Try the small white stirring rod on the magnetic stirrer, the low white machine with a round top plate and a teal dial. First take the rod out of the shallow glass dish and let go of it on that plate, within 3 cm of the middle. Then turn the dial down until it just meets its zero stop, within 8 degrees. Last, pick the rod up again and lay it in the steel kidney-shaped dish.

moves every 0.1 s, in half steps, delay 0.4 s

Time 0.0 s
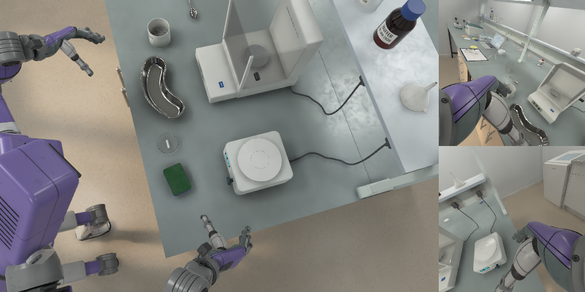C574 R524722260496566575592532477096t515488623i521606624m504606625r487607622e486728171 L432729377574565483487489402096t515512623i521394624m504394625r487393622e346754360

hold
R500494500 L500496500
R498482500e501490504 L498484500e515498508
R498466500e500478506 L498468500e524488512
R500454500500500498500e498466508 L500454500500500498500e526474513
R500444500e499458510 L500444500e527464515
R498444500e498454510 L500444500e525458515
R500446500e497454505 L500448500e520458511
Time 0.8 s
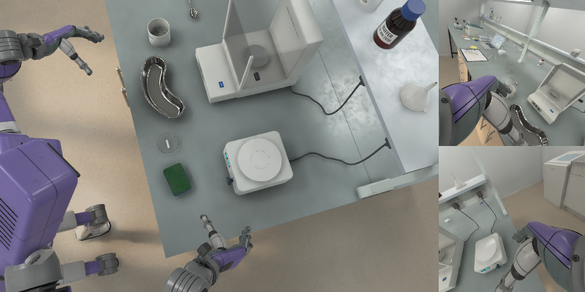C574 R524719260496566575592532477096t515488623i521606624m504606625r487607622e486727172 L432727377574565482486489402096t515512623i521394624m504394625r487393622e347754361

R500454500e495456503 L500454500e515460508
R500458500e495460503 L500458500e511464505
R500460500e495460503 L500460500e511464505
R500462500e494462500 L500462500e510468502
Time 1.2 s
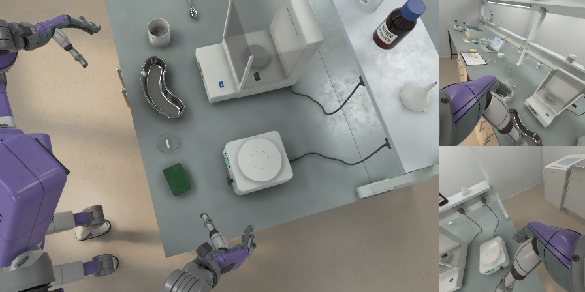C574 R524707260497566575592531477096t515488623i521606624m504606625r487607622e486719174 L432715377575564483486489402096t515512623i521394624m504394625r487393622e353747364

R500468500e494464500 L500464500e510470502
R502476500e492468498 L502472500e511476499
R504492501500500502500e494482499 L502488500500500502500e513490499
L502500499e510500501
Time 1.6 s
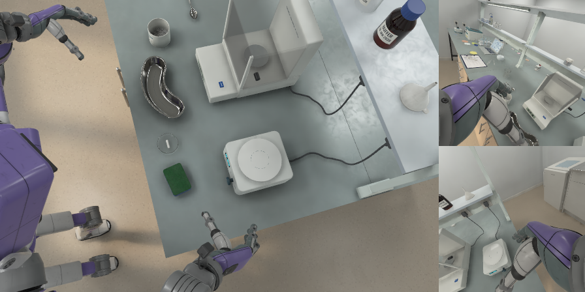C574 R524698259497566575592531477096t515488623i521606624m504606625r487607622e485709174 L432706377574564483486489402096t515512623i521394624m504394625r487393622e355739366

L502502500
L500498500
hold
hold
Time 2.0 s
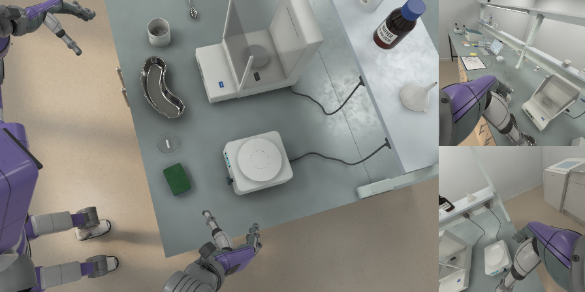C574 R524694260496566575592532477096t515488623i521606624m504606625r487607622e484703174 L432702377574565482486489402096t515512623i521394624m504394625r487393622e358734366

Lm500503500
Li498500500m500520498r500513502
Li496500500m500547483r501546492
Li495500500m502555459r502561468
Lm503539454r502549450
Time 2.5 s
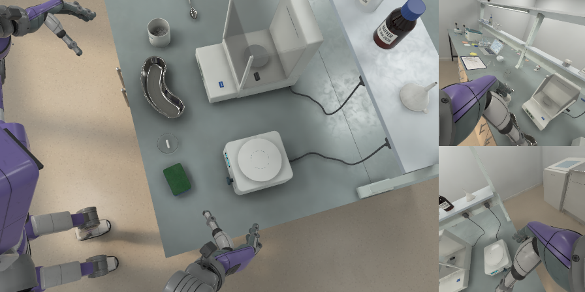C574 R524694260496566575592532477096t515488623i521606624m504606625r487607622e484704174 L432702377574565482486489402096t515512623i521394624m504394625r487393622e358735366

Li498500500m502515468r502521458
hold
Lm500501496r501502492
Lt500499500i500501500r500500494
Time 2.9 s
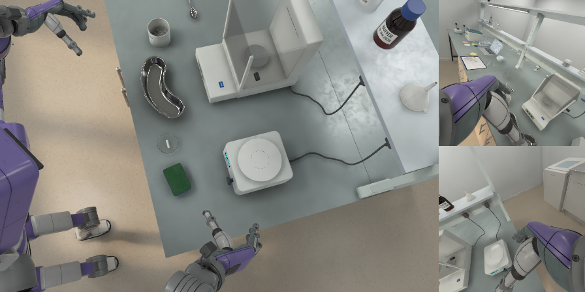C574 R524694260496566575592532477096t515488623i521606624m504606625r487607622e484704174 L432702377574565482486489402080t515512623i517394624m504441607r488439612e358735366

L508514502500502498500t500494501i500507501m500500499r500499496
L518534503501504494500t500488501i500511501
L532556504501506488500t500485501i500514501
L542572505502506486500t500487500i500514500
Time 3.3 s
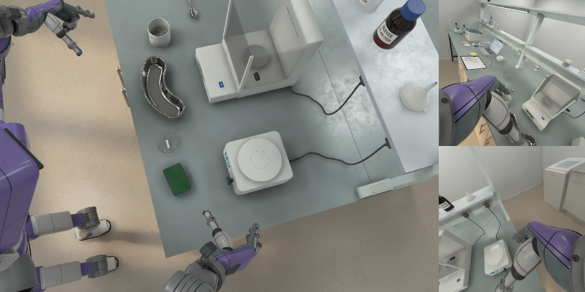C574 R524694260496566575592532477096t515488623i521606624m504606625r487607622e484703174 L432702377574565482486489402072t515512623i515395624m506456575r490461570e358735366

L550582505502506484500t500487500i500513500
L555584502504506483500t500486500i500512500
L556584498504504483500t500486500i500512500
L557584494504502483500t500489500i500512500
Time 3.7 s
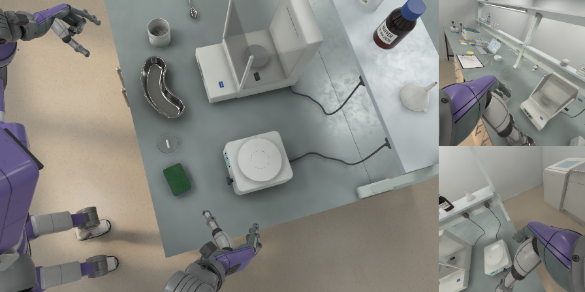C574 R524694260496566575592532477096t515488623i521606624m504606625r487607622e484703174 L436708377576562481483490402055t515501624i516406625m506457574r490460566e357742363

L561584489504498483500t500491500i500512500
L562582483506496483500t500492500i500504500
L562576475506494485500t500496500i500504500
L564576467505490487500t500497500i499503500
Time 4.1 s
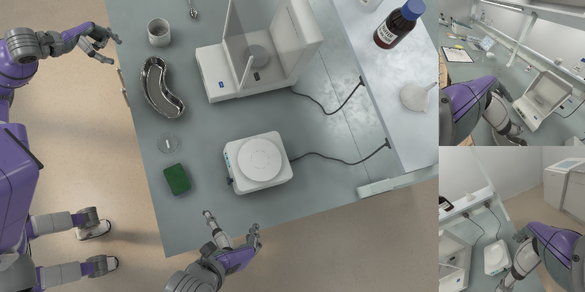C574 R524694260496566575592532477096t515488623i521606624m504606625r487607622e484703174 L448725378582553479478494403030t515484624i516423625m506456574r490460566e356757352

L562570458507484489500t500499500i500502500
L561568447506480493500t501490497i501510497m500500498r500500498
L554560435504476499500t500498500i500501500m500500501r500500499
L547554427502474507500t500493498i500507498m500500499r500500499e569548398
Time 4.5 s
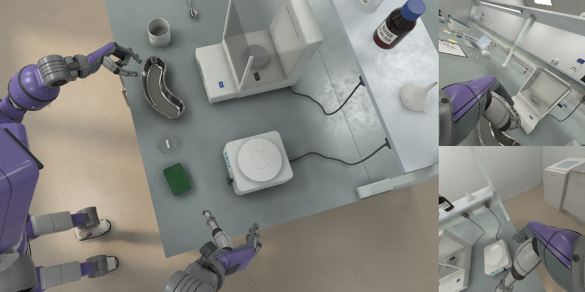C574 R524694260496566575592532477096t515488623i521606624m504606625r487607622e484703174 L461743374588544482480500402015t515474624i516432625m506456574r490460566e358770340

L537548421500472515500t501489497i502511497m500500497r500500497e556528426
L525546420499470520500t499503501i499497501m500500501r500500501e543512461
L510542422498472524500t499506502m500500502e539506485
L500538428495476528500e542504496
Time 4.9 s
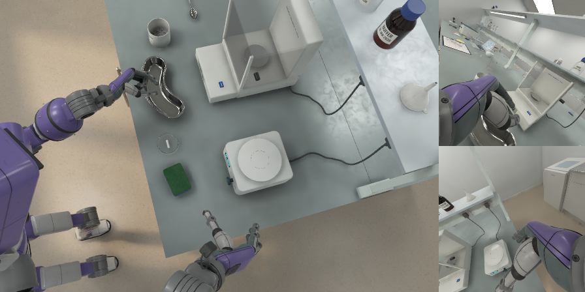C574 R524694260496566575592532477096t515488623i521606624m504606625r487607622e484703174 L474757364591540496494505400006t516468623i516439624m506457573r490460565e370784321

L492536436492480531500e546500506
L486536441490482532500i500499500e547498502
L482536448490484532500e541500484
L482534456492488531500e535502470
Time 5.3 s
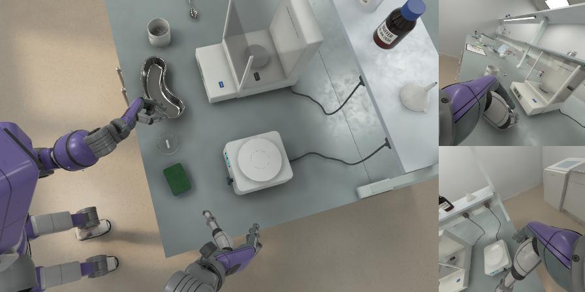C574 R524694260496566575592532477096t515488623i521606624m504606625r487607622e484703174 L479767348584552514513505401006t515468624i516439625m506457574r490460565e380788310

L484528467494492525500e524504461
L486522474493494521500e518504463
L491512485495496513500
L497504495
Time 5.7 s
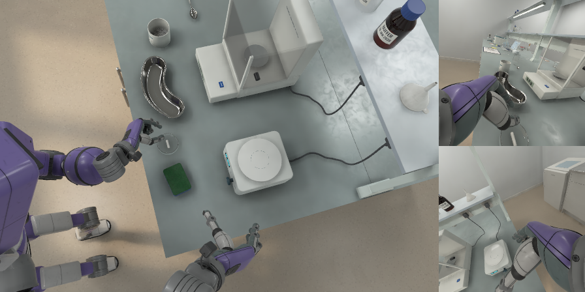C574 R524694260496566575592532477096t515488623i521606624m504606625r487607622e484703174 L476775335569569521526503404010t515471624i515436625m506456575r490460566e389788308

hold
hold
L513508505
L527516509
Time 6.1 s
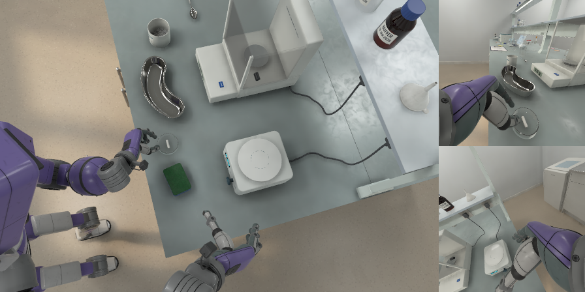C574 R524694260496566575592532477096t515488623i521606624m504606625r487607622e484703174 L473780329557579521530503405010t515471624i515436625m506456575r490460566e393788302

L536526511
L538532512
L529536509
L515536506
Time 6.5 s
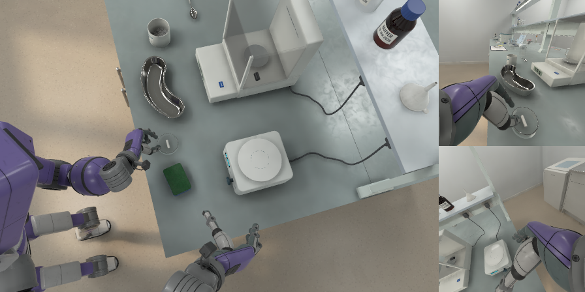C574 R524694260496566575592532477096t515488623i521606624m504606625r487607622e484703174 L474781329557580521530503405010t515471624i515436625m506456575r490460566e394788302

L503530503
L502520500
L500512500
hold
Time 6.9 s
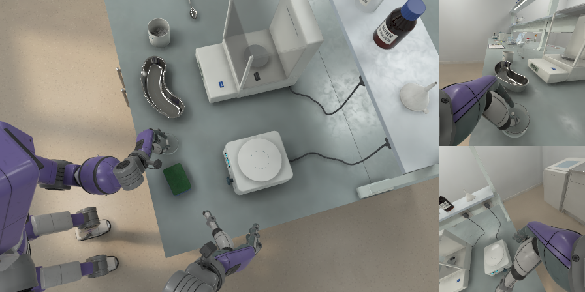C574 R524694260496566575592532477096t515488623i521606624m504606625r487607622e484703174 L481788332556580521530503405010t515471624i515436625m506456575r490460566e397788301

hold
Lt499498500i500502500
Lt499495500i500505500
hold
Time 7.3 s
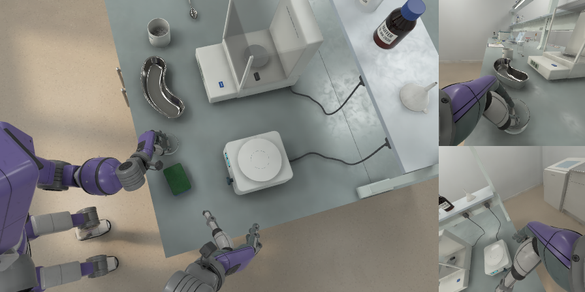C574 R524694260496566575592532477096t515488623i521606624m504606625r487607622e484703174 L481791332557580521530503405010t516471624i515436625m506456575r490460566e395788301

Lt499495500i501506500
Lt499495500i501506500
Lt499499499i500503499
Lt499494498i501506498m500500498r500500499
Lt499491497i501509496m500500497r500500497
Lm500500497
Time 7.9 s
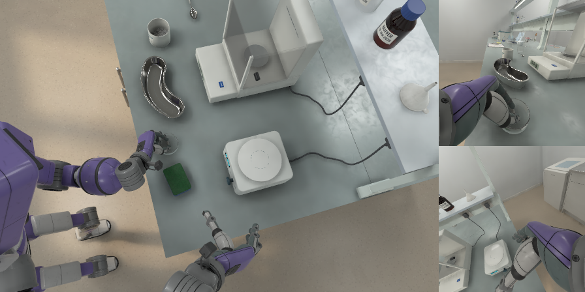C574 R524694260496566575592532477096t515488623i521606624m504606625r487607622e484703174 L481791332557580521530503405005t516467625i515439626m506456574r490460566e395788301

Lm500500497r500500497
Lm500500497r500500497
hold
Lm500500497r500500497
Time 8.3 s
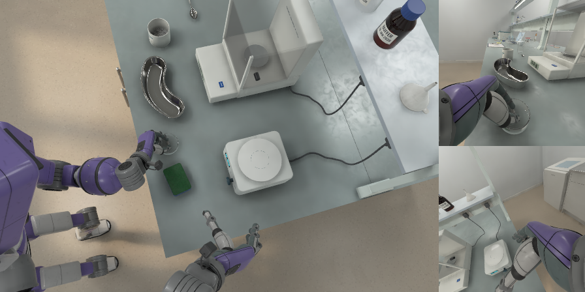C574 R524694260496566575592532477096t515488623i521606624m504606625r487607622e484703174 L481791332557580521530503405005t516467625i516440626m506456573r490460565e395788301

L500500500
L500486500m500500497r500499497e508498508
L502466499e520496509
L513442497500504502500t500493498i501506498m500500497e542492507
L526424494500508502500t501495499i501505499m500500499r500499500e564486506
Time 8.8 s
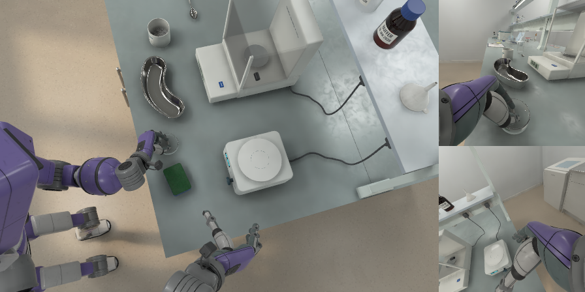C574 R524694260496566575592532477096t515488623i521606624m504606625r487607622e484703174 L481791332557580521530503405005t516467625i515440626m507456569r490460560e395788301

L546418491499512504500r500500501e582478509
L563422487501514504500m500500502r500500502e593468507
L576428486501516504500e596460504
L583434484499516504500e595456501
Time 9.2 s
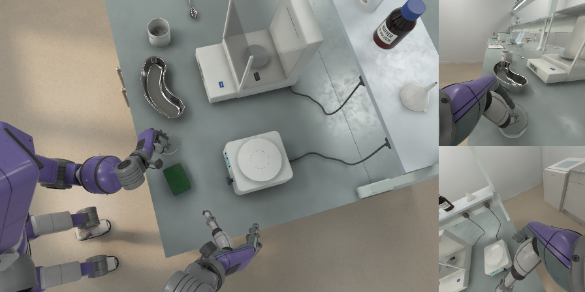C574 R524694260496566575592532477096t515488623i521606624m504606625r487607622e484703174 L482785331557580520529503404005t515468625i516440625m507456566r490459558e399787302

L587444481499516504500e587450508
L592450480499516504500e582442519
L594462481499516504500t500494498i500506498e570440526
L600472480499516504500t500493498i501507498m500500499r500500499e566438523
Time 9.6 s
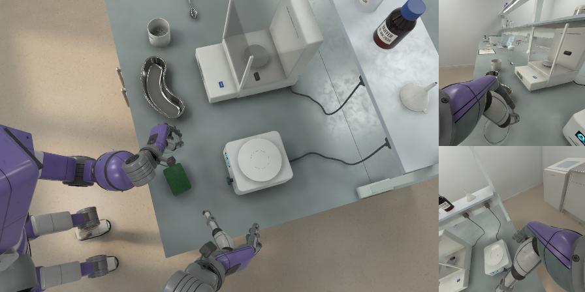C574 R524694260496566575592532477096t515488623i521606624m504606625r487607622e484703174 L495768329556582515520504402005t515467625i516440626m507456566r490458559e418781304

L604486479499518504500t500492497i501508497e557440519
L607498478500518502500t501491497i502509497m500499498r500499498e553440511
L607504478500516502500i501509497m500499497r500499498e550436507
L603508477500516502500e547428510
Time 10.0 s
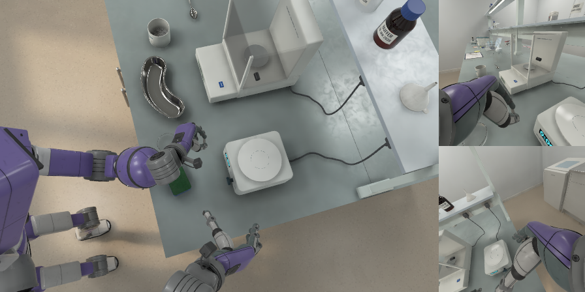C574 R524694260496566575592532477096t515488623i521606624m504606625r487607622e484703174 L514758325554584508508504400005t515467625i516440626m507456567r490458559e435769307

L601514478500516502500r500499499e545420511
L591524482500516502500e540420504
L567538488498510501500e528442497
L543546492e516464496
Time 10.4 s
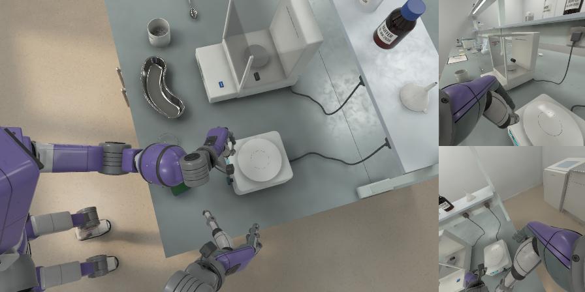C574 R524694260496566575592532477096t515488623i521606624m504606625r487607622e484704174 L536756320552586502497504400006t515468624i516440626m507455565r490458557e448756309

L521546497e506488500
L506534500r500500499e499502504
L500522500t501494498i501505498m500500502r500501501
Lt500501499i500498499m500502507r500501505
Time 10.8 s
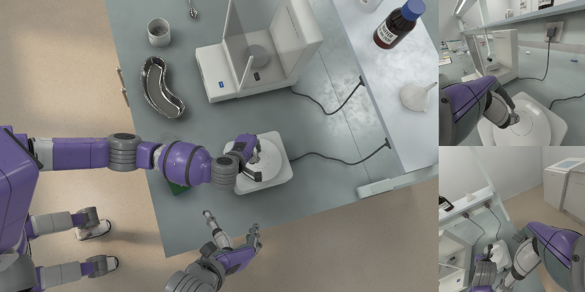C574 R524694260496566575592532477096t515488623i521606624m504606625r487607622e484703174 L554760316549587497487504401006t515468624i516440625m507455563r490457556e456739309

Lt500505500i499493500m499501509r500503507
Lt500506500i499492500m499500504r500502508
Lm500500502
Li500498500m500500502
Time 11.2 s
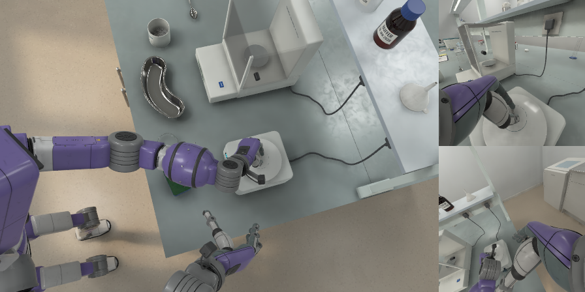C574 R524694260496566575592532477096t515488623i521606624m504606625r487607622e484703174 L557768315550587496487503401006t515468624i516440625m507455564r490457556e457738309

Lm500500502
Lm500500502
Lm500500502
hold
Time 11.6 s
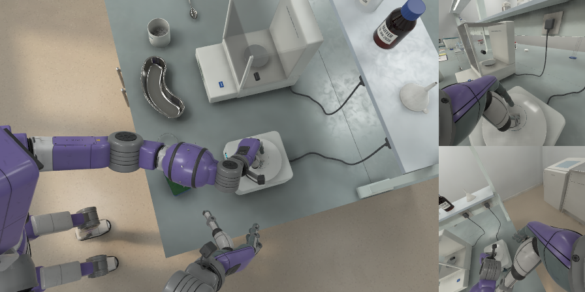C574 R524694260496566575592532477096t515488623i521606624m504606625r487607622e484703174 L557768315550587496487503401014t515473624i515433625m506456571r490460565e457738309

hold
hold
L489484495500498498500t500503500i500497500
L475468485501496496500t500509500i500492500
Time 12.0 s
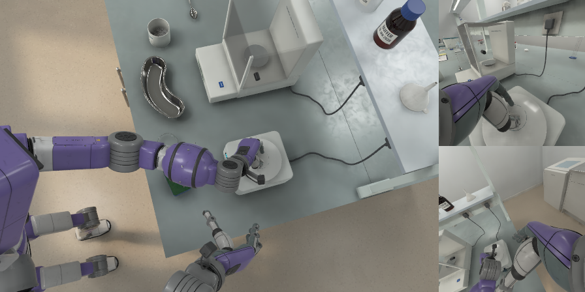C574 R524694260496566575592532477096t515488623i521606624m504606625r487607622e484703174 L557768315550587496487503401015t515474624i515432625m506456573r490460566e457738309

L452470471500488492500i500492500
L430484459502480486500
L414496449503476482500e468560504
L409506446501474480500e468558496
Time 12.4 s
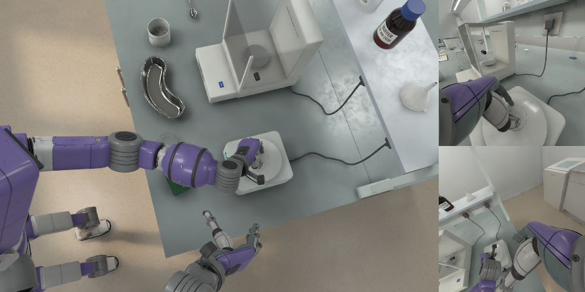C574 R524694260496566575592532477096t515488623i521606624m504606625r487607622e484703174 L556767315550586496487503401016t515474624i515432625m506456574r490460566e456739310

L407512445501472480500e469556486
L412520447503472482500e468554471
L433540456503474482500e468552463
L459558473502478484500
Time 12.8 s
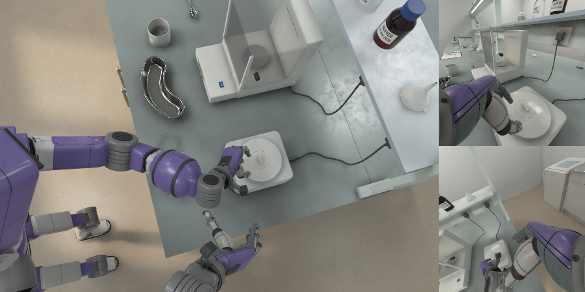C574 R524694260496566575592532477096t515488623i521606624m504606625r487607622e484703174 L543762307558581504499505400028t515483624i515424625m506456574r490460566e451749312

L481562487501482490500
L497550495500488492500e491512487
L502532499501494496500e499502498
hold
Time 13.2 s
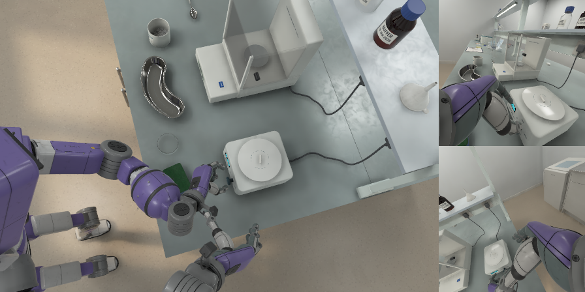C574 R524694260496566575592532477096t515488623i521606624m504606625r487607622e484703174 L526766297568571517519505402028t515483624i515424625m506456574r490460566e444760308

hold
hold
hold
hold
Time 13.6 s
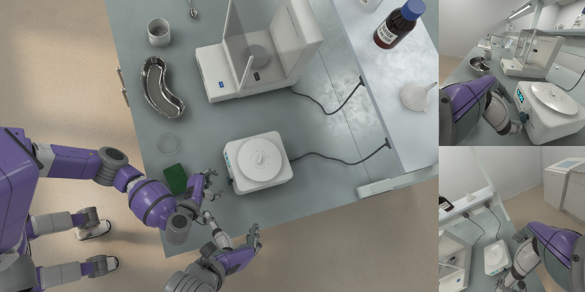C574 R524694260496566575592532477096t515488623i521606624m504606625r487607622e484703174 L524776296570567524529504404028t515483624i515424625m506456574r490460566e441764304

hold
hold
L512510503t500498500i500501500
L521522507t500494500i500506500m500500498r500500499e508490502
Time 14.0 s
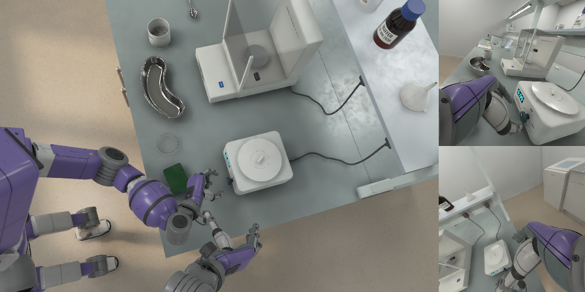C574 R524694260496566575592532477096t515488623i521606624m504606625r487607622e484703174 L524776296570567524529504404028t515483624i515424625m506456574r490460566e441764304

L529528509t500499500i500501500m500500499r500500501e513484505
L530528512t500495500i500505500r500500499e512484501
L525524508t500501500i500499500m500500501r500500501e511488499
R500500500 L517518506e508490500
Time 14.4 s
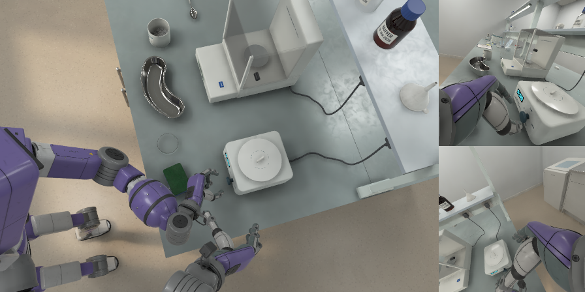C574 R524694260496566575592532477096t515488623i521606624m504606625r487607622e484703174 L525777296570567524529504404028t515483624i515424625m506456574r490460566e442764304

L509510504
hold
hold
Lt500498500i500502500
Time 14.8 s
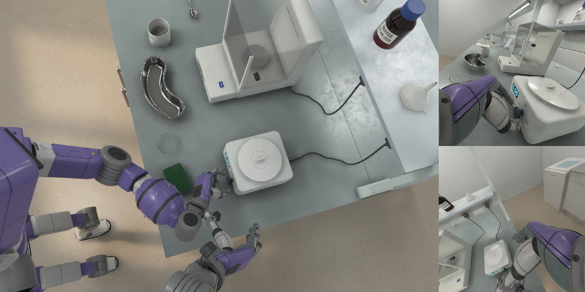C574 R524694260496566575592532477096t515488623i521606624m504606625r487607622e484703174 L531783298570567524529504404021t515478624i515428625m506456573r490460565e444761304

Lt500496500i500505500
hold
Lt500496500i500505500
Lt500497500i500505500
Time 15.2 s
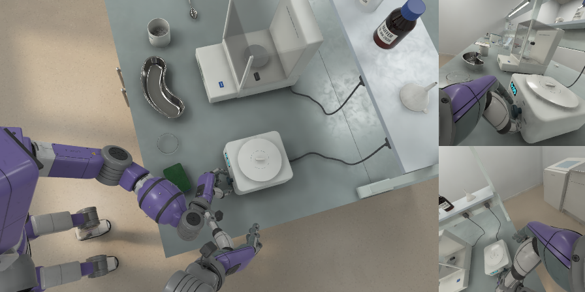C574 R524694260496566575592532477096t515488623i521606624m504606625r487607622e484703174 L532784299570567524529504404024t515480624i515426625m506456574r490460566e445760304

Lt500497500i500505500
Lt500497500i500505500
Lt500497500i499500500
Lt500499500i500502499
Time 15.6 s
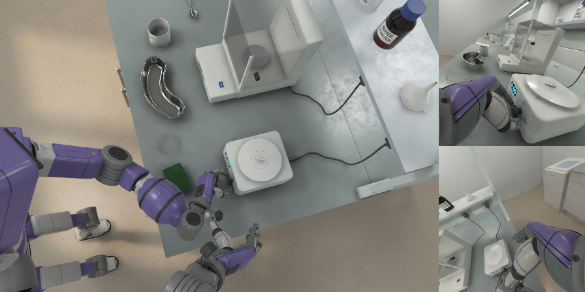C574 R524694260496566575592532477096t515488623i521606624m504606625r487607622e484703174 L532784299570567524529504404018t515476624i515431625m506456574r490460566e445760304

Lt501496499i501507498m500500498r500500498
L500502500496500499500t500495499i501508498m500500497r500500497
L500500502485500494500t500494499m500500497
L500500502471500491500m500500497r500500497
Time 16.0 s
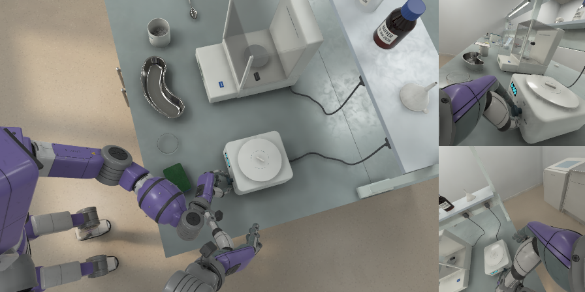C574 R524694260496566575592532477096t515488623i521606624m504606625r487607622e484703174 L532784299570567524529504404014t515474624i515435626m506456574r490460566e445760304

L499500504464500489500m500500497r500500497
L499502504462500488500i501507498m500500497
L499502504462500488500t501494498m500500497r500500497e481516524
L499502504461500490500t501493498i501509498m500500497
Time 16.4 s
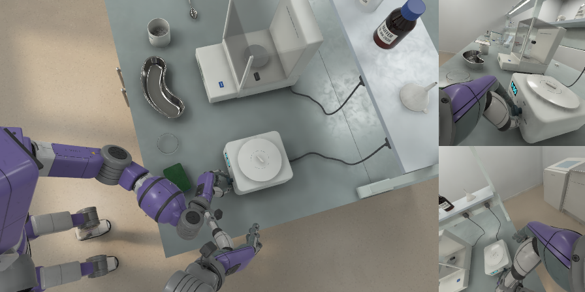C574 R524694260496566575592532477096t515488623i521606624m504606625r487607622e484703174 L532784299571567521529499404012t515473624i515436625m507456571r490460564e444761305

L499502504461500490500m500500497r500499497
L499502504462500488500m500500497
L499502504462500488500t501492499i501510498r500499498
L499502504464500489500t501491498m500499498r500499498
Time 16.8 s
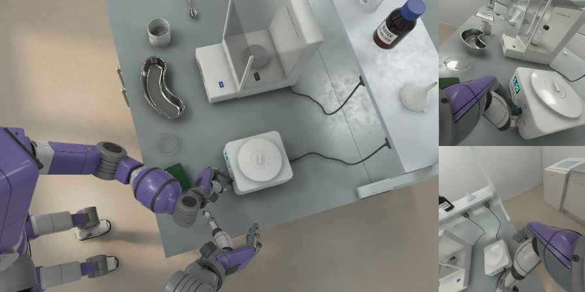C574 R524694260496566575592532477096t515488623i521606624m504606625r487607622e484704174 L532784299577564503528471408012t515473624i515436625m507456568r490460560e440765310

L499502504464500489500t501490498i502511497e474516514
L499504504464500489500i502512496r500499499
L501504502471500491500
L500502502479500493500
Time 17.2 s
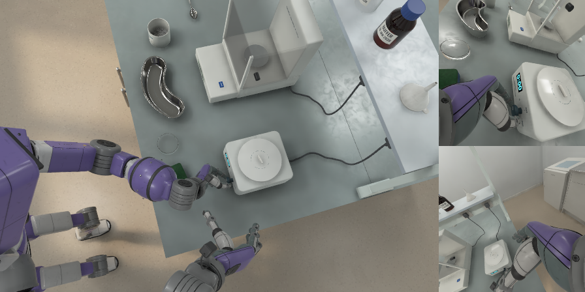C574 R524694260496566575592532477096t515488623i521606624m504606625r487607622e484704174 L532784299582556486524444420012t515472624i515436625m507456564r490458557e435769312

L500500500t503489497
L502500500496502499500
hold
hold
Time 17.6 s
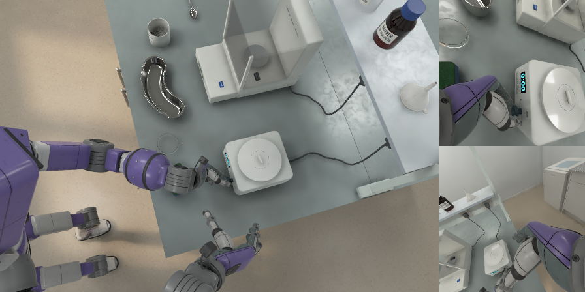C574 R524694260496566575592532477096t515488623i521606624m504606625r487607622e484703174 L532785299586544474519425437012t514472624i515437625m507455563r490457556e430772314

Lt503492498i501508498
Lt501497499i500503499
L500498498t500501500i500499500
Lt500501500i500499500
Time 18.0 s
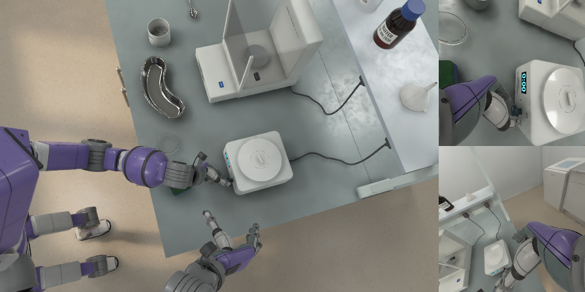C574 R524694260496566575592532477096t515488623i521606624m504606625r487607622e484703174 L532785299586542471518421441012t513472624i515437625m507455563r490457556e428773315

Lt500502500i500499500
Lt500503500i500498500
Lt500505500i500495500m500500502r500501502
Lt501504500i500494500m500501505r500501505
Lt502502500i500495500m500502507r500501505
Li500498500m500501507r500501506
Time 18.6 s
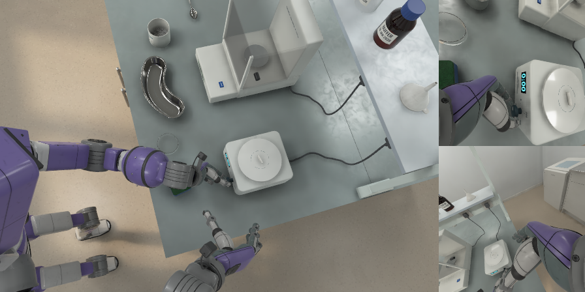C574 R524694260496566575592532477096t515488623i521606624m504606625r487607622e484703174 L532784299586542471518421441015t513474624i515434625m507455563r490457556e428773315

L498500501t501503500i500497500m499500506r500501505
L486494505t501508500i500492500r500501504
L473484510t500511500i500490500
L468472511506508501500m500500501r500500501
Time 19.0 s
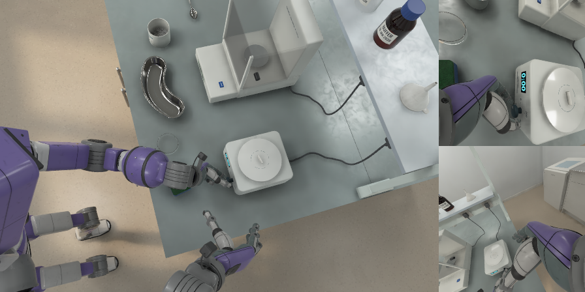C574 R524694260496566575592532477096t515488623i521606624m504606625r487607622e484703174 L532784299586541471518421441021t514478624i515428625m507457569r490458561e429773315

L471464509514516503500r500500501e495492534
L480462507516518504500
L484464504514518503500
L491478502508512502500
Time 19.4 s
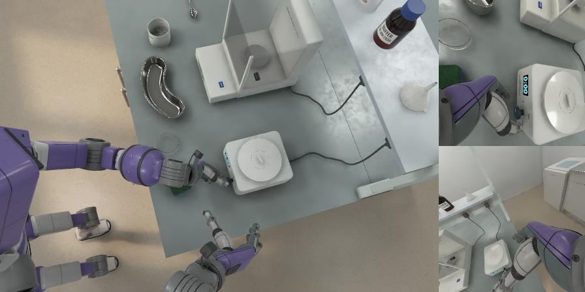C574 R524694260496566575592532477096t515488623i521606624m504606625r487607622e484703174 L528782300586542470518422440034t515487624i515419625m506456574r490460565e427774316

L498492501
hold
hold
hold
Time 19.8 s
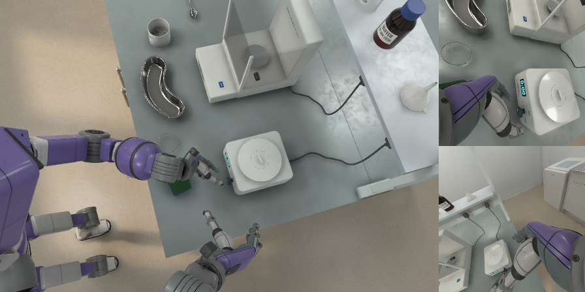C574 R524694260496566575592532477096t515488623i521606624m504606625r487607622e484704174 L523775301581547464511429431038t515489624i515418625m506456574r490460566e427772322

Lt500502501i500496501
Lt501509501i500489501
Lt500517500i500485500
Lt500519499i500482498
Lt500514498
hold
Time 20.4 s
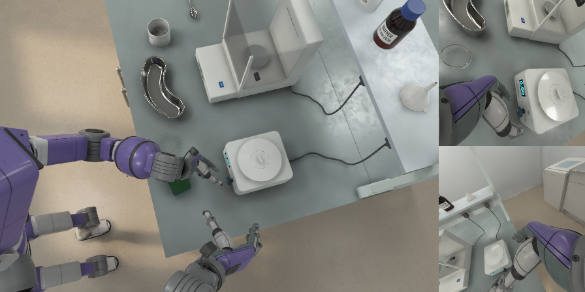C574 R524694260496566575592532477096t515488623i521606624m504606625r487607622e484703174 L523774301580547464511429430041t515491624i515415626m506456574r490460566e427771322

hold
hold
hold
hold
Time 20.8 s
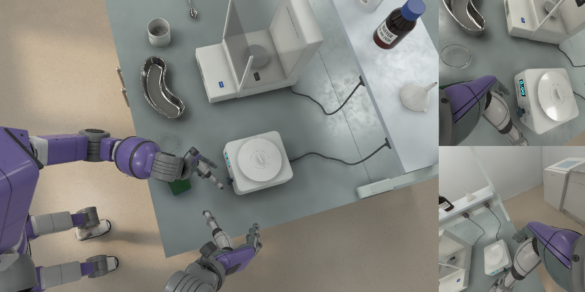C574 R524694260496566575592532477096t515488623i521606624m504606625r487607622e484703174 L523774301580547464511429430070t515511623i515396624m506456574r490460566e427771322

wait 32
L503484503510512502500t500499501i500506502
L507468504519524505500t500493502i500513502
L511462507524528504500t500488501i500516498
L513464507524528504500t500486501i500512496
L516464510524528504500i500509489
L520466511522530504500i501511485
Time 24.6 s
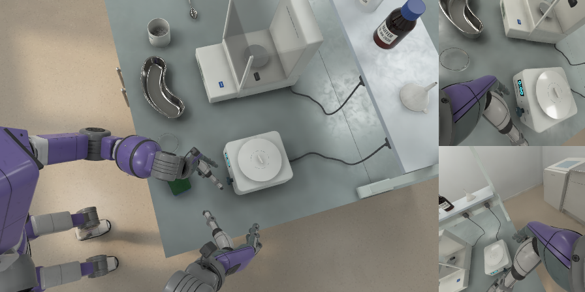C574 R524694260496566575592532477096t515488623i521606624m504606625r487607622e484704174 L524772302578550462507432427070t515512623i515398625m506456574r490460566e428770323

L523472514522530504500t500499497i501510487e522460528
L529476516524530504500t500495493i501510493
L530484518524528504500t501489485i501509498
L532488519524528504500t501489484i501505500
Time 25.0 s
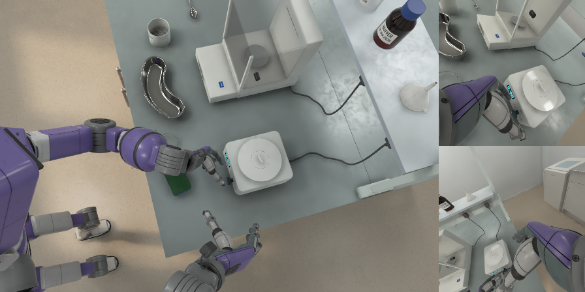C574 R524694260496566575592532477096t515488623i521606624m504606625r487607622e484703174 L526765303568559456493446416045t515496625i515417618m506456574r490460566e433763328

L532492519522528504500t501491488i501504500
L534494519522530502500t501491495
L534498519522528502500t501492499i500502500
L534502519524528504500t500496500
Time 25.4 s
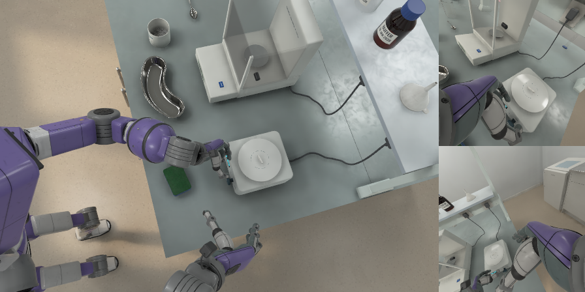C574 R524694260496566575592532477096t515488623i521606624m504606625r487607622e484704174 L532761307556569454475461411029t516487615i517430608m506456574r490460566e438755333

L535502517524528504500
L534500519524530504500t500497500
L534500519522528502500t500500499i500501499
L533500517522528502500t500498499i500504499m500500499r500500498
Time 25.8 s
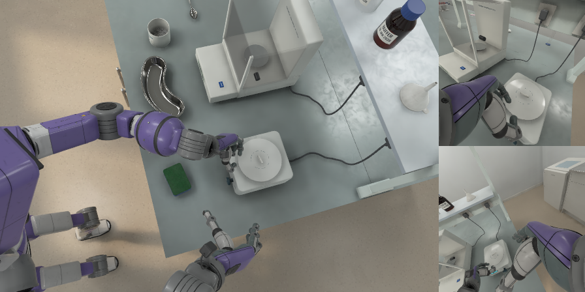C574 R524694260496566575592532477096t515488623i521606624m504606625r487607622e484704174 L539761311544578455457474413018t517477607i517432608m506456574r490460566e441749335

L533500515522528504500t500501500i500501500m500500501r500501500
L535500517524528504500t500498500i500502500m500500499r500500499
L535502517524528502500t501498500i500498500m500500501r500500501
L531502514522528502500i500499500
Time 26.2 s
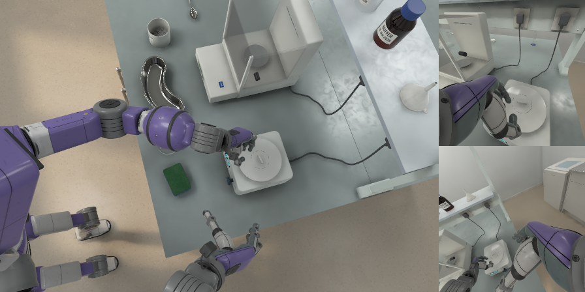C574 R524694260496566575592532477096t515488623i521606624m504606625r487607622e484703174 L546761315533586461440487421016t517475606i517433607m506456574r490460566e445742334

L518500509514518502500
hold
L500500500
hold
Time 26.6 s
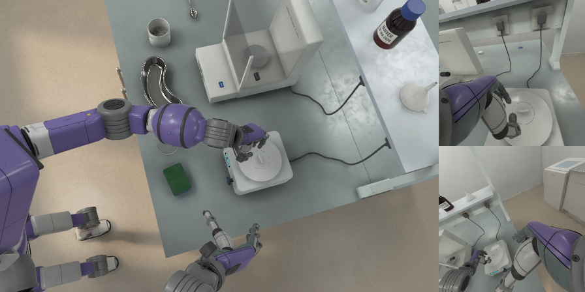C574 R524694260496566575592532477096t515488623i521606624m504606625r487607622e484703174 L552762319523593471425498434013t517473606i517434607m506457574r490460566e450736332

L502504499
L509516490
L516530479
L516544477
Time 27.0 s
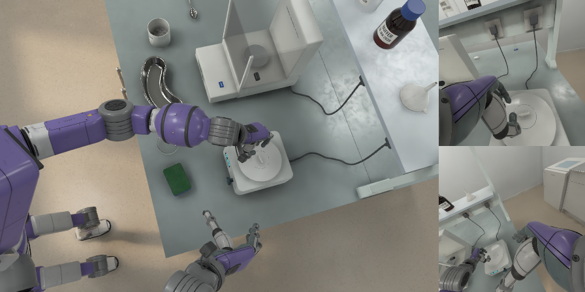C574 R524694260496566575592532477096t515488623i521606624m504606625r487607622e484704174 L554762319521594474421500438013t518473606i517433607m506457575r490460566e451733330

L516548479
L509542488
L503530495
L500518500
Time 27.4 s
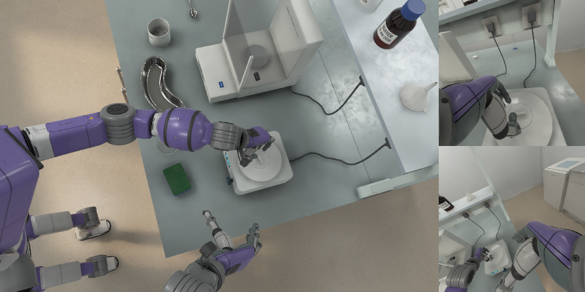C574 R524694260496566575592532477096t515488623i521606624m504606625r487607622e484704174 L556766317521594473421500438013t518473606i517433607m506457575r490460566e452734328

hold
hold
Lt500498501i500502501
Lt500496501i500504501
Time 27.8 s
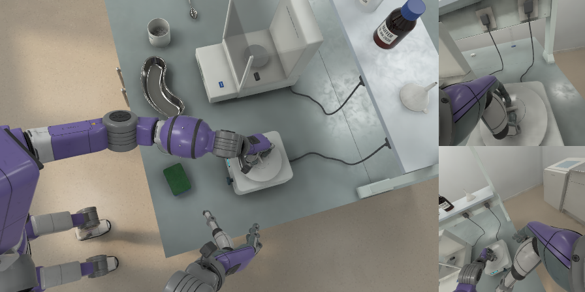C574 R524694260496566575592532477096t515488623i521606624m504606625r487607622e484704174 L558774315521594473421500438013t518473606i517433607m506457575r490460566e453736324

Li501505500
Lt500496500i501505500
Li500505500
Li500505500
Lt499498500i500505500
Lt499497500i500505500
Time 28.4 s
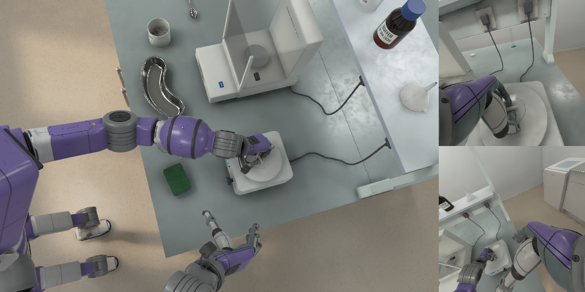C574 R524694260496566575592532477096t515488623i521606624m504606625r487607622e484704174 L558774315521594473421500438009t518470606i518437608m506457575r490460566e453736323

Li501505500
Lt500497500i501505500
Lt500501500i500501500
Lt500499499i500502499m500500499r500500499
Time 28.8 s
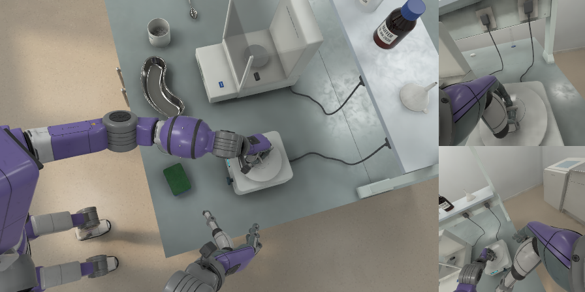C574 R524694260496566575592532477096t515488623i521606624m504606625r487607622e484704174 L558774315521594473421500438003t518467606i518442608m506457574r490460566e453736323

Lt500496498i500504497m500500497r500500497
Lt501494497i501504497
Lm500500497r500500497
Lt500494498i501506498m500500497r500500497
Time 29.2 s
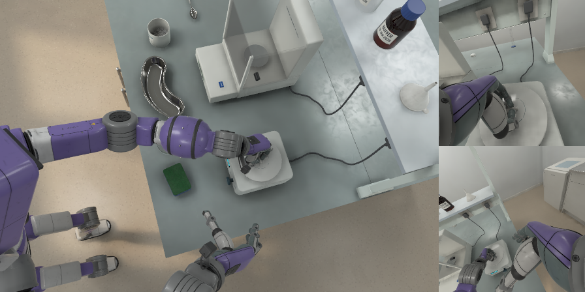C574 R524694260496566575592532477096t515488623i521606624m504606625r487607622e484704174 L558774315521594473421500438000t518465606i519446608m506457574r490460566e453736323

Li501505498m500500497
Lm500500497r500500497
Li501505497m500500497r500499497
L500500500m500500497e501494504
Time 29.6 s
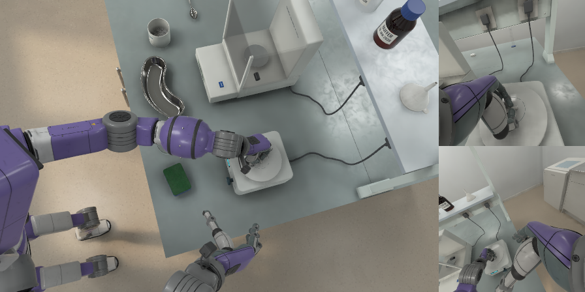C574 R524694260496566575592532477096t515488623i521606624m504606625r487607622e484704174 L558774315521594474421500438000t518465605i519447607m506457571r490460563e453737323

L500484500m500500497r500499498
L495468505500498500500t500495498i500505498m500500497r500499498
L474458520505492497500t500497499i500503499m500499498
L449460539512484493500t500498499i500502499m500499500r500499500
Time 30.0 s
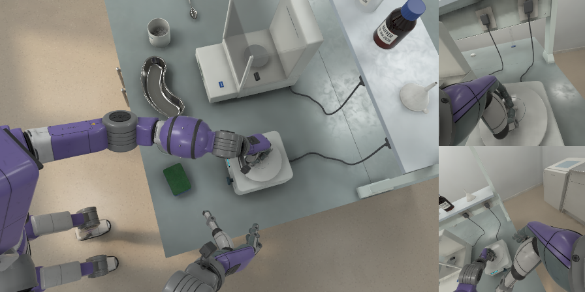C574 R524694260496566575592532477096t515488623i521606624m504606625r487607622e484704174 L558774315521594474421500438000t518464606i520447608m506456568r490459559e453737323

L426476553517478492500m500500501r500500501
L416492561520476493500t500497498i500503498
L414502563520476495500t500496498i501504498e440524565
L416506563519476497500t500495498m500499499r500499499
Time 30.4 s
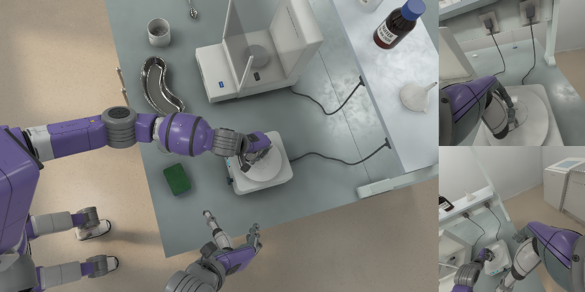C574 R524694260496566575592532477096t515488623i521606624m504606625r487607622e484703174 L556769316522594475423502436000t518464606i519447608m506456564r490458557e452735327

L413508566517476498500i501505497
L413508565516478500500t501494497
L415506567514478503500i501506496m500500499
L417506567511478505500i501507496r500500499e444498543
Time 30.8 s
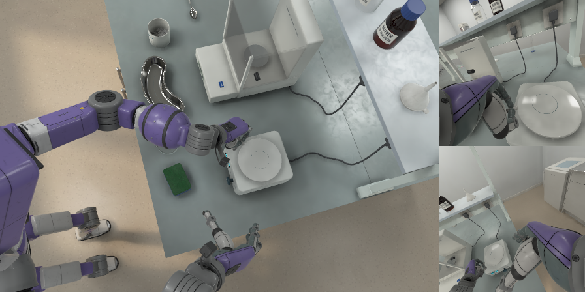C574 R524694260496566575592532477096t515488623i521606624m504606625r487607622e484704174 L540766329531595493435516426000t518464606i519447608m506456565r490458558e440742342

L417508567511480507500t500494497e442492543
L417508566508482508500e443490539
L414508569503480511500e439488538
L417508567499482512500e440484534
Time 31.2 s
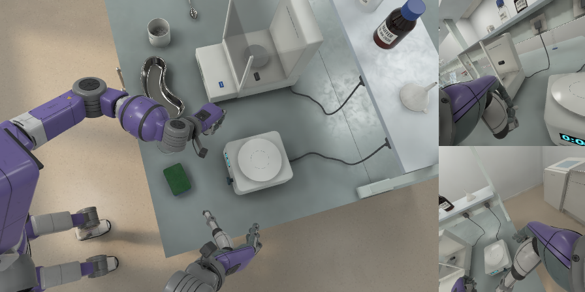C574 R524694260496566575592532477096t515488623i521606624m504606625r487607622e484704174 L521767343532594509448525418000t518464606i519447608m506455564r490457557e427745352

L416512569497482514500e438482532
L416518569494482515500e437480529
L419524568492482516500t500496498i501505497e437476527
L424526565488482515500t500496499i501504498r500500501
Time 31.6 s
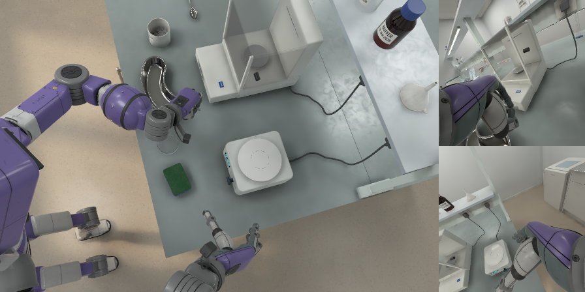C574 R524694260496566575592532477096t515488623i521606624m504606625r487607622e484704174 L503768358525595518459528413000t518464606i519447608m506455563r490457556e414743361

L431528561486484515500t500497499m500500501
L439528554484486513500
L449524545481488512500m500500502r500501501
L462518534479490509500i500503498r500501502
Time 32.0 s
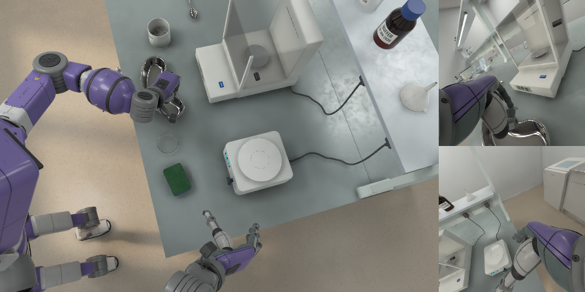C574 R524694260496566575592532477096t515488623i521606624m504606625r487607622e484703174 L485772372513598517468520407000t518464606i519447608m506455563r490457556e401739367

L480510520i500504498m500500502
Li501503498
L500500500500500502500r500500501
Lm500500501
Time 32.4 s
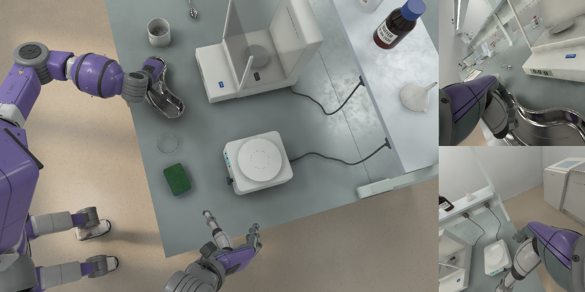C574 R524694260496566575592532477096t515488623i521606624m504606625r487607622e484703174 L472778383503600506477506403000t518464606i519447608m506455564r490457557e390734371

hold
L500502500
L499516504
L497532505
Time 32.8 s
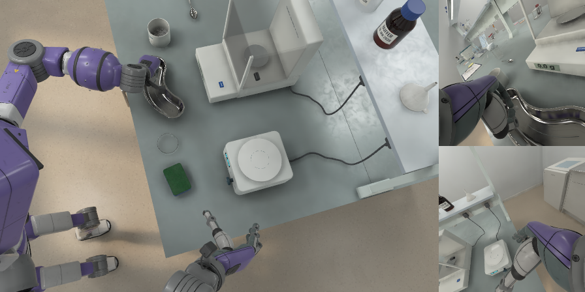C574 R524694260496566575592532477096t515488623i521606624m504606625r487607622e484703174 L469779385500600500479500402000t518464606i519447608m506455566r490458559e388733371

L497546505
L497554503
L500552502
L500544500
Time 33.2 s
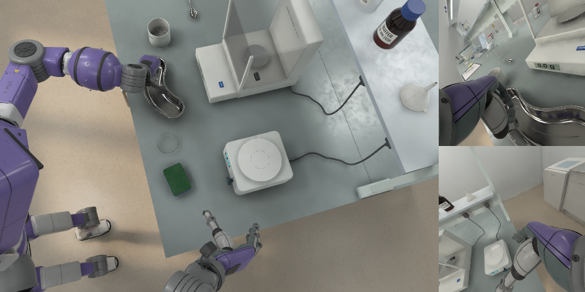C574 R524694260496566575592532477096t515488623i521606624m504606625r487607622e484703174 L469780386500600500479500402000t518464606i520447608m506455566r490458559e388733371

L500534502
L500524500t500498499i500503499
L500512500t500499500i500501500
L500504500t500501500i500499500
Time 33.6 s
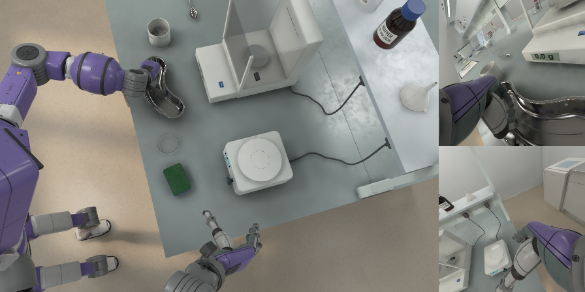C574 R524694260496566575592532477096t515488623i521606624m504606625r487607622e484703174 L468790386500600500479500402000t518464606i520447608m506455566r490458559e388737370

Lt500502500i500498500
Lt500502500i500498500
Lt500503500i500496500m500500501r500500501
Lt500506501i499491499m500501504r500501504
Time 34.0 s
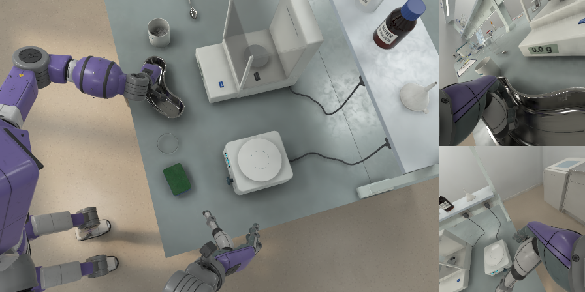C574 R524694260496566575592532477096t515488623i521606624m504606625r487607622e484703174 L468796387500600500479500402000t518464606i519447609m506455566r490458559e388739369

Lt500504500m500501505r500501505
Lt500501500m500501505r500501505
Li499499500m500500504r500501503
hold
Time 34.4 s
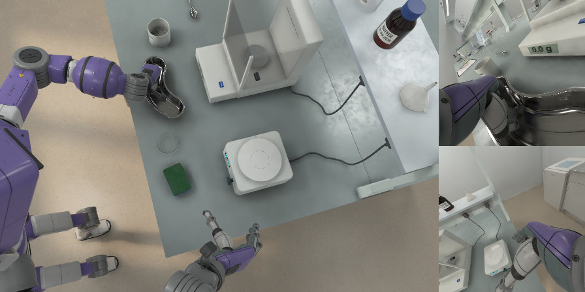C574 R524694260496566575592532477096t515488623i521606624m504606625r487607622e484703174 L468796387500600500479500402002t518466606i519444609m506455567r490458559e388739369

hold
L500478500e500484506
L500454500
L500430500r500500501
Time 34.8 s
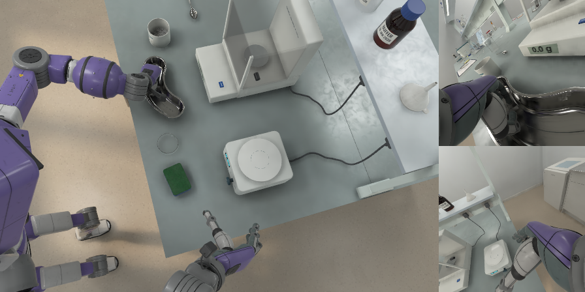C574 R524694260496566575592532477096t515488623i521606624m504606625r487607622e484703174 L468796387500600500479500402008t518469607i518436608m506457573r490460565e388739369

L497416497502504499500t500503500i500497500
L489414493511512497500t499509501i499492500
L478422490520520493500t498511501i498489500
L465432485523524491500t499509501
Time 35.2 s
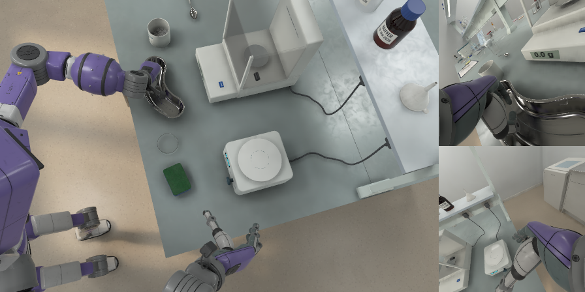C574 R524694260496566575592532477096t515488623i521606624m504606625r487607622e484704174 L468789386500600500479500402008t518469607i518436608m506457574r490460565e388736370

L455440480523526491500t499505499
L456452478520522493500
L463462482516518496500
L478480488509510498500
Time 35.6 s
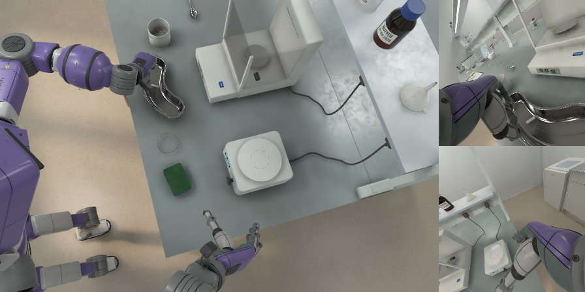C574 R524694260496566575592532477096t515488623i521606624m504606625r487607622e484704174 L465772385504599511469512406022t517479608i517427608m506456574r490460566e383728373

hold
hold
hold
hold
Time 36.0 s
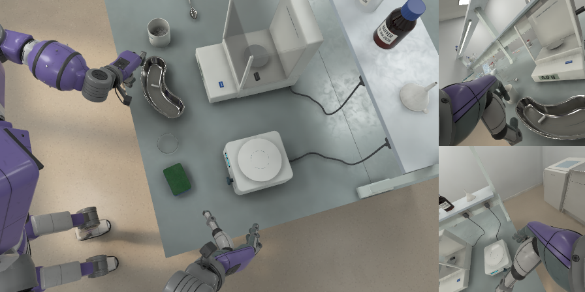C574 R524694260496566575592532477096t515488623i521606624m504606625r487607622e484704174 L457762382511597523456526414026t516482606i516425608m506456574r490460566e370713373

hold
hold
hold
hold
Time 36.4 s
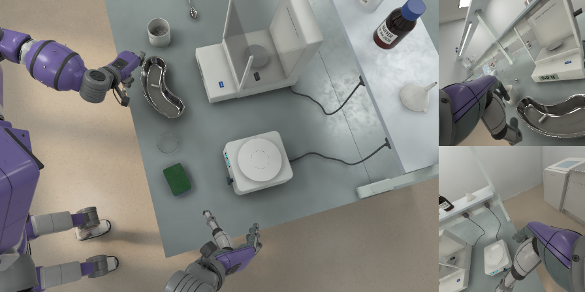C574 R524694260496566575592532477096t515488623i521606624m504606625r487607622e484704174 L457762382511597523456526414026t516482606i516425608m506456574r490460566e369711373

hold
hold
hold
hold
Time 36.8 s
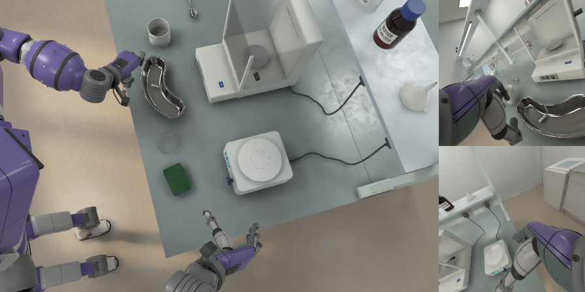C574 R524694260496566575592532477096t515488623i521606624m504606625r487607622e484704174 L457762382511597523456526414026t516482606i516425608m506456574r490460566e369711373

hold
hold
hold
hold
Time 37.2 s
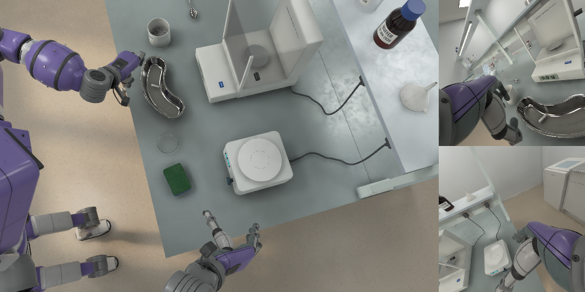C574 R524694260496566575592532477096t515488623i521606624m504606625r487607622e484704174 L457762382511597523456526414026t516482606i516425608m506456574r490460566e369711373

done
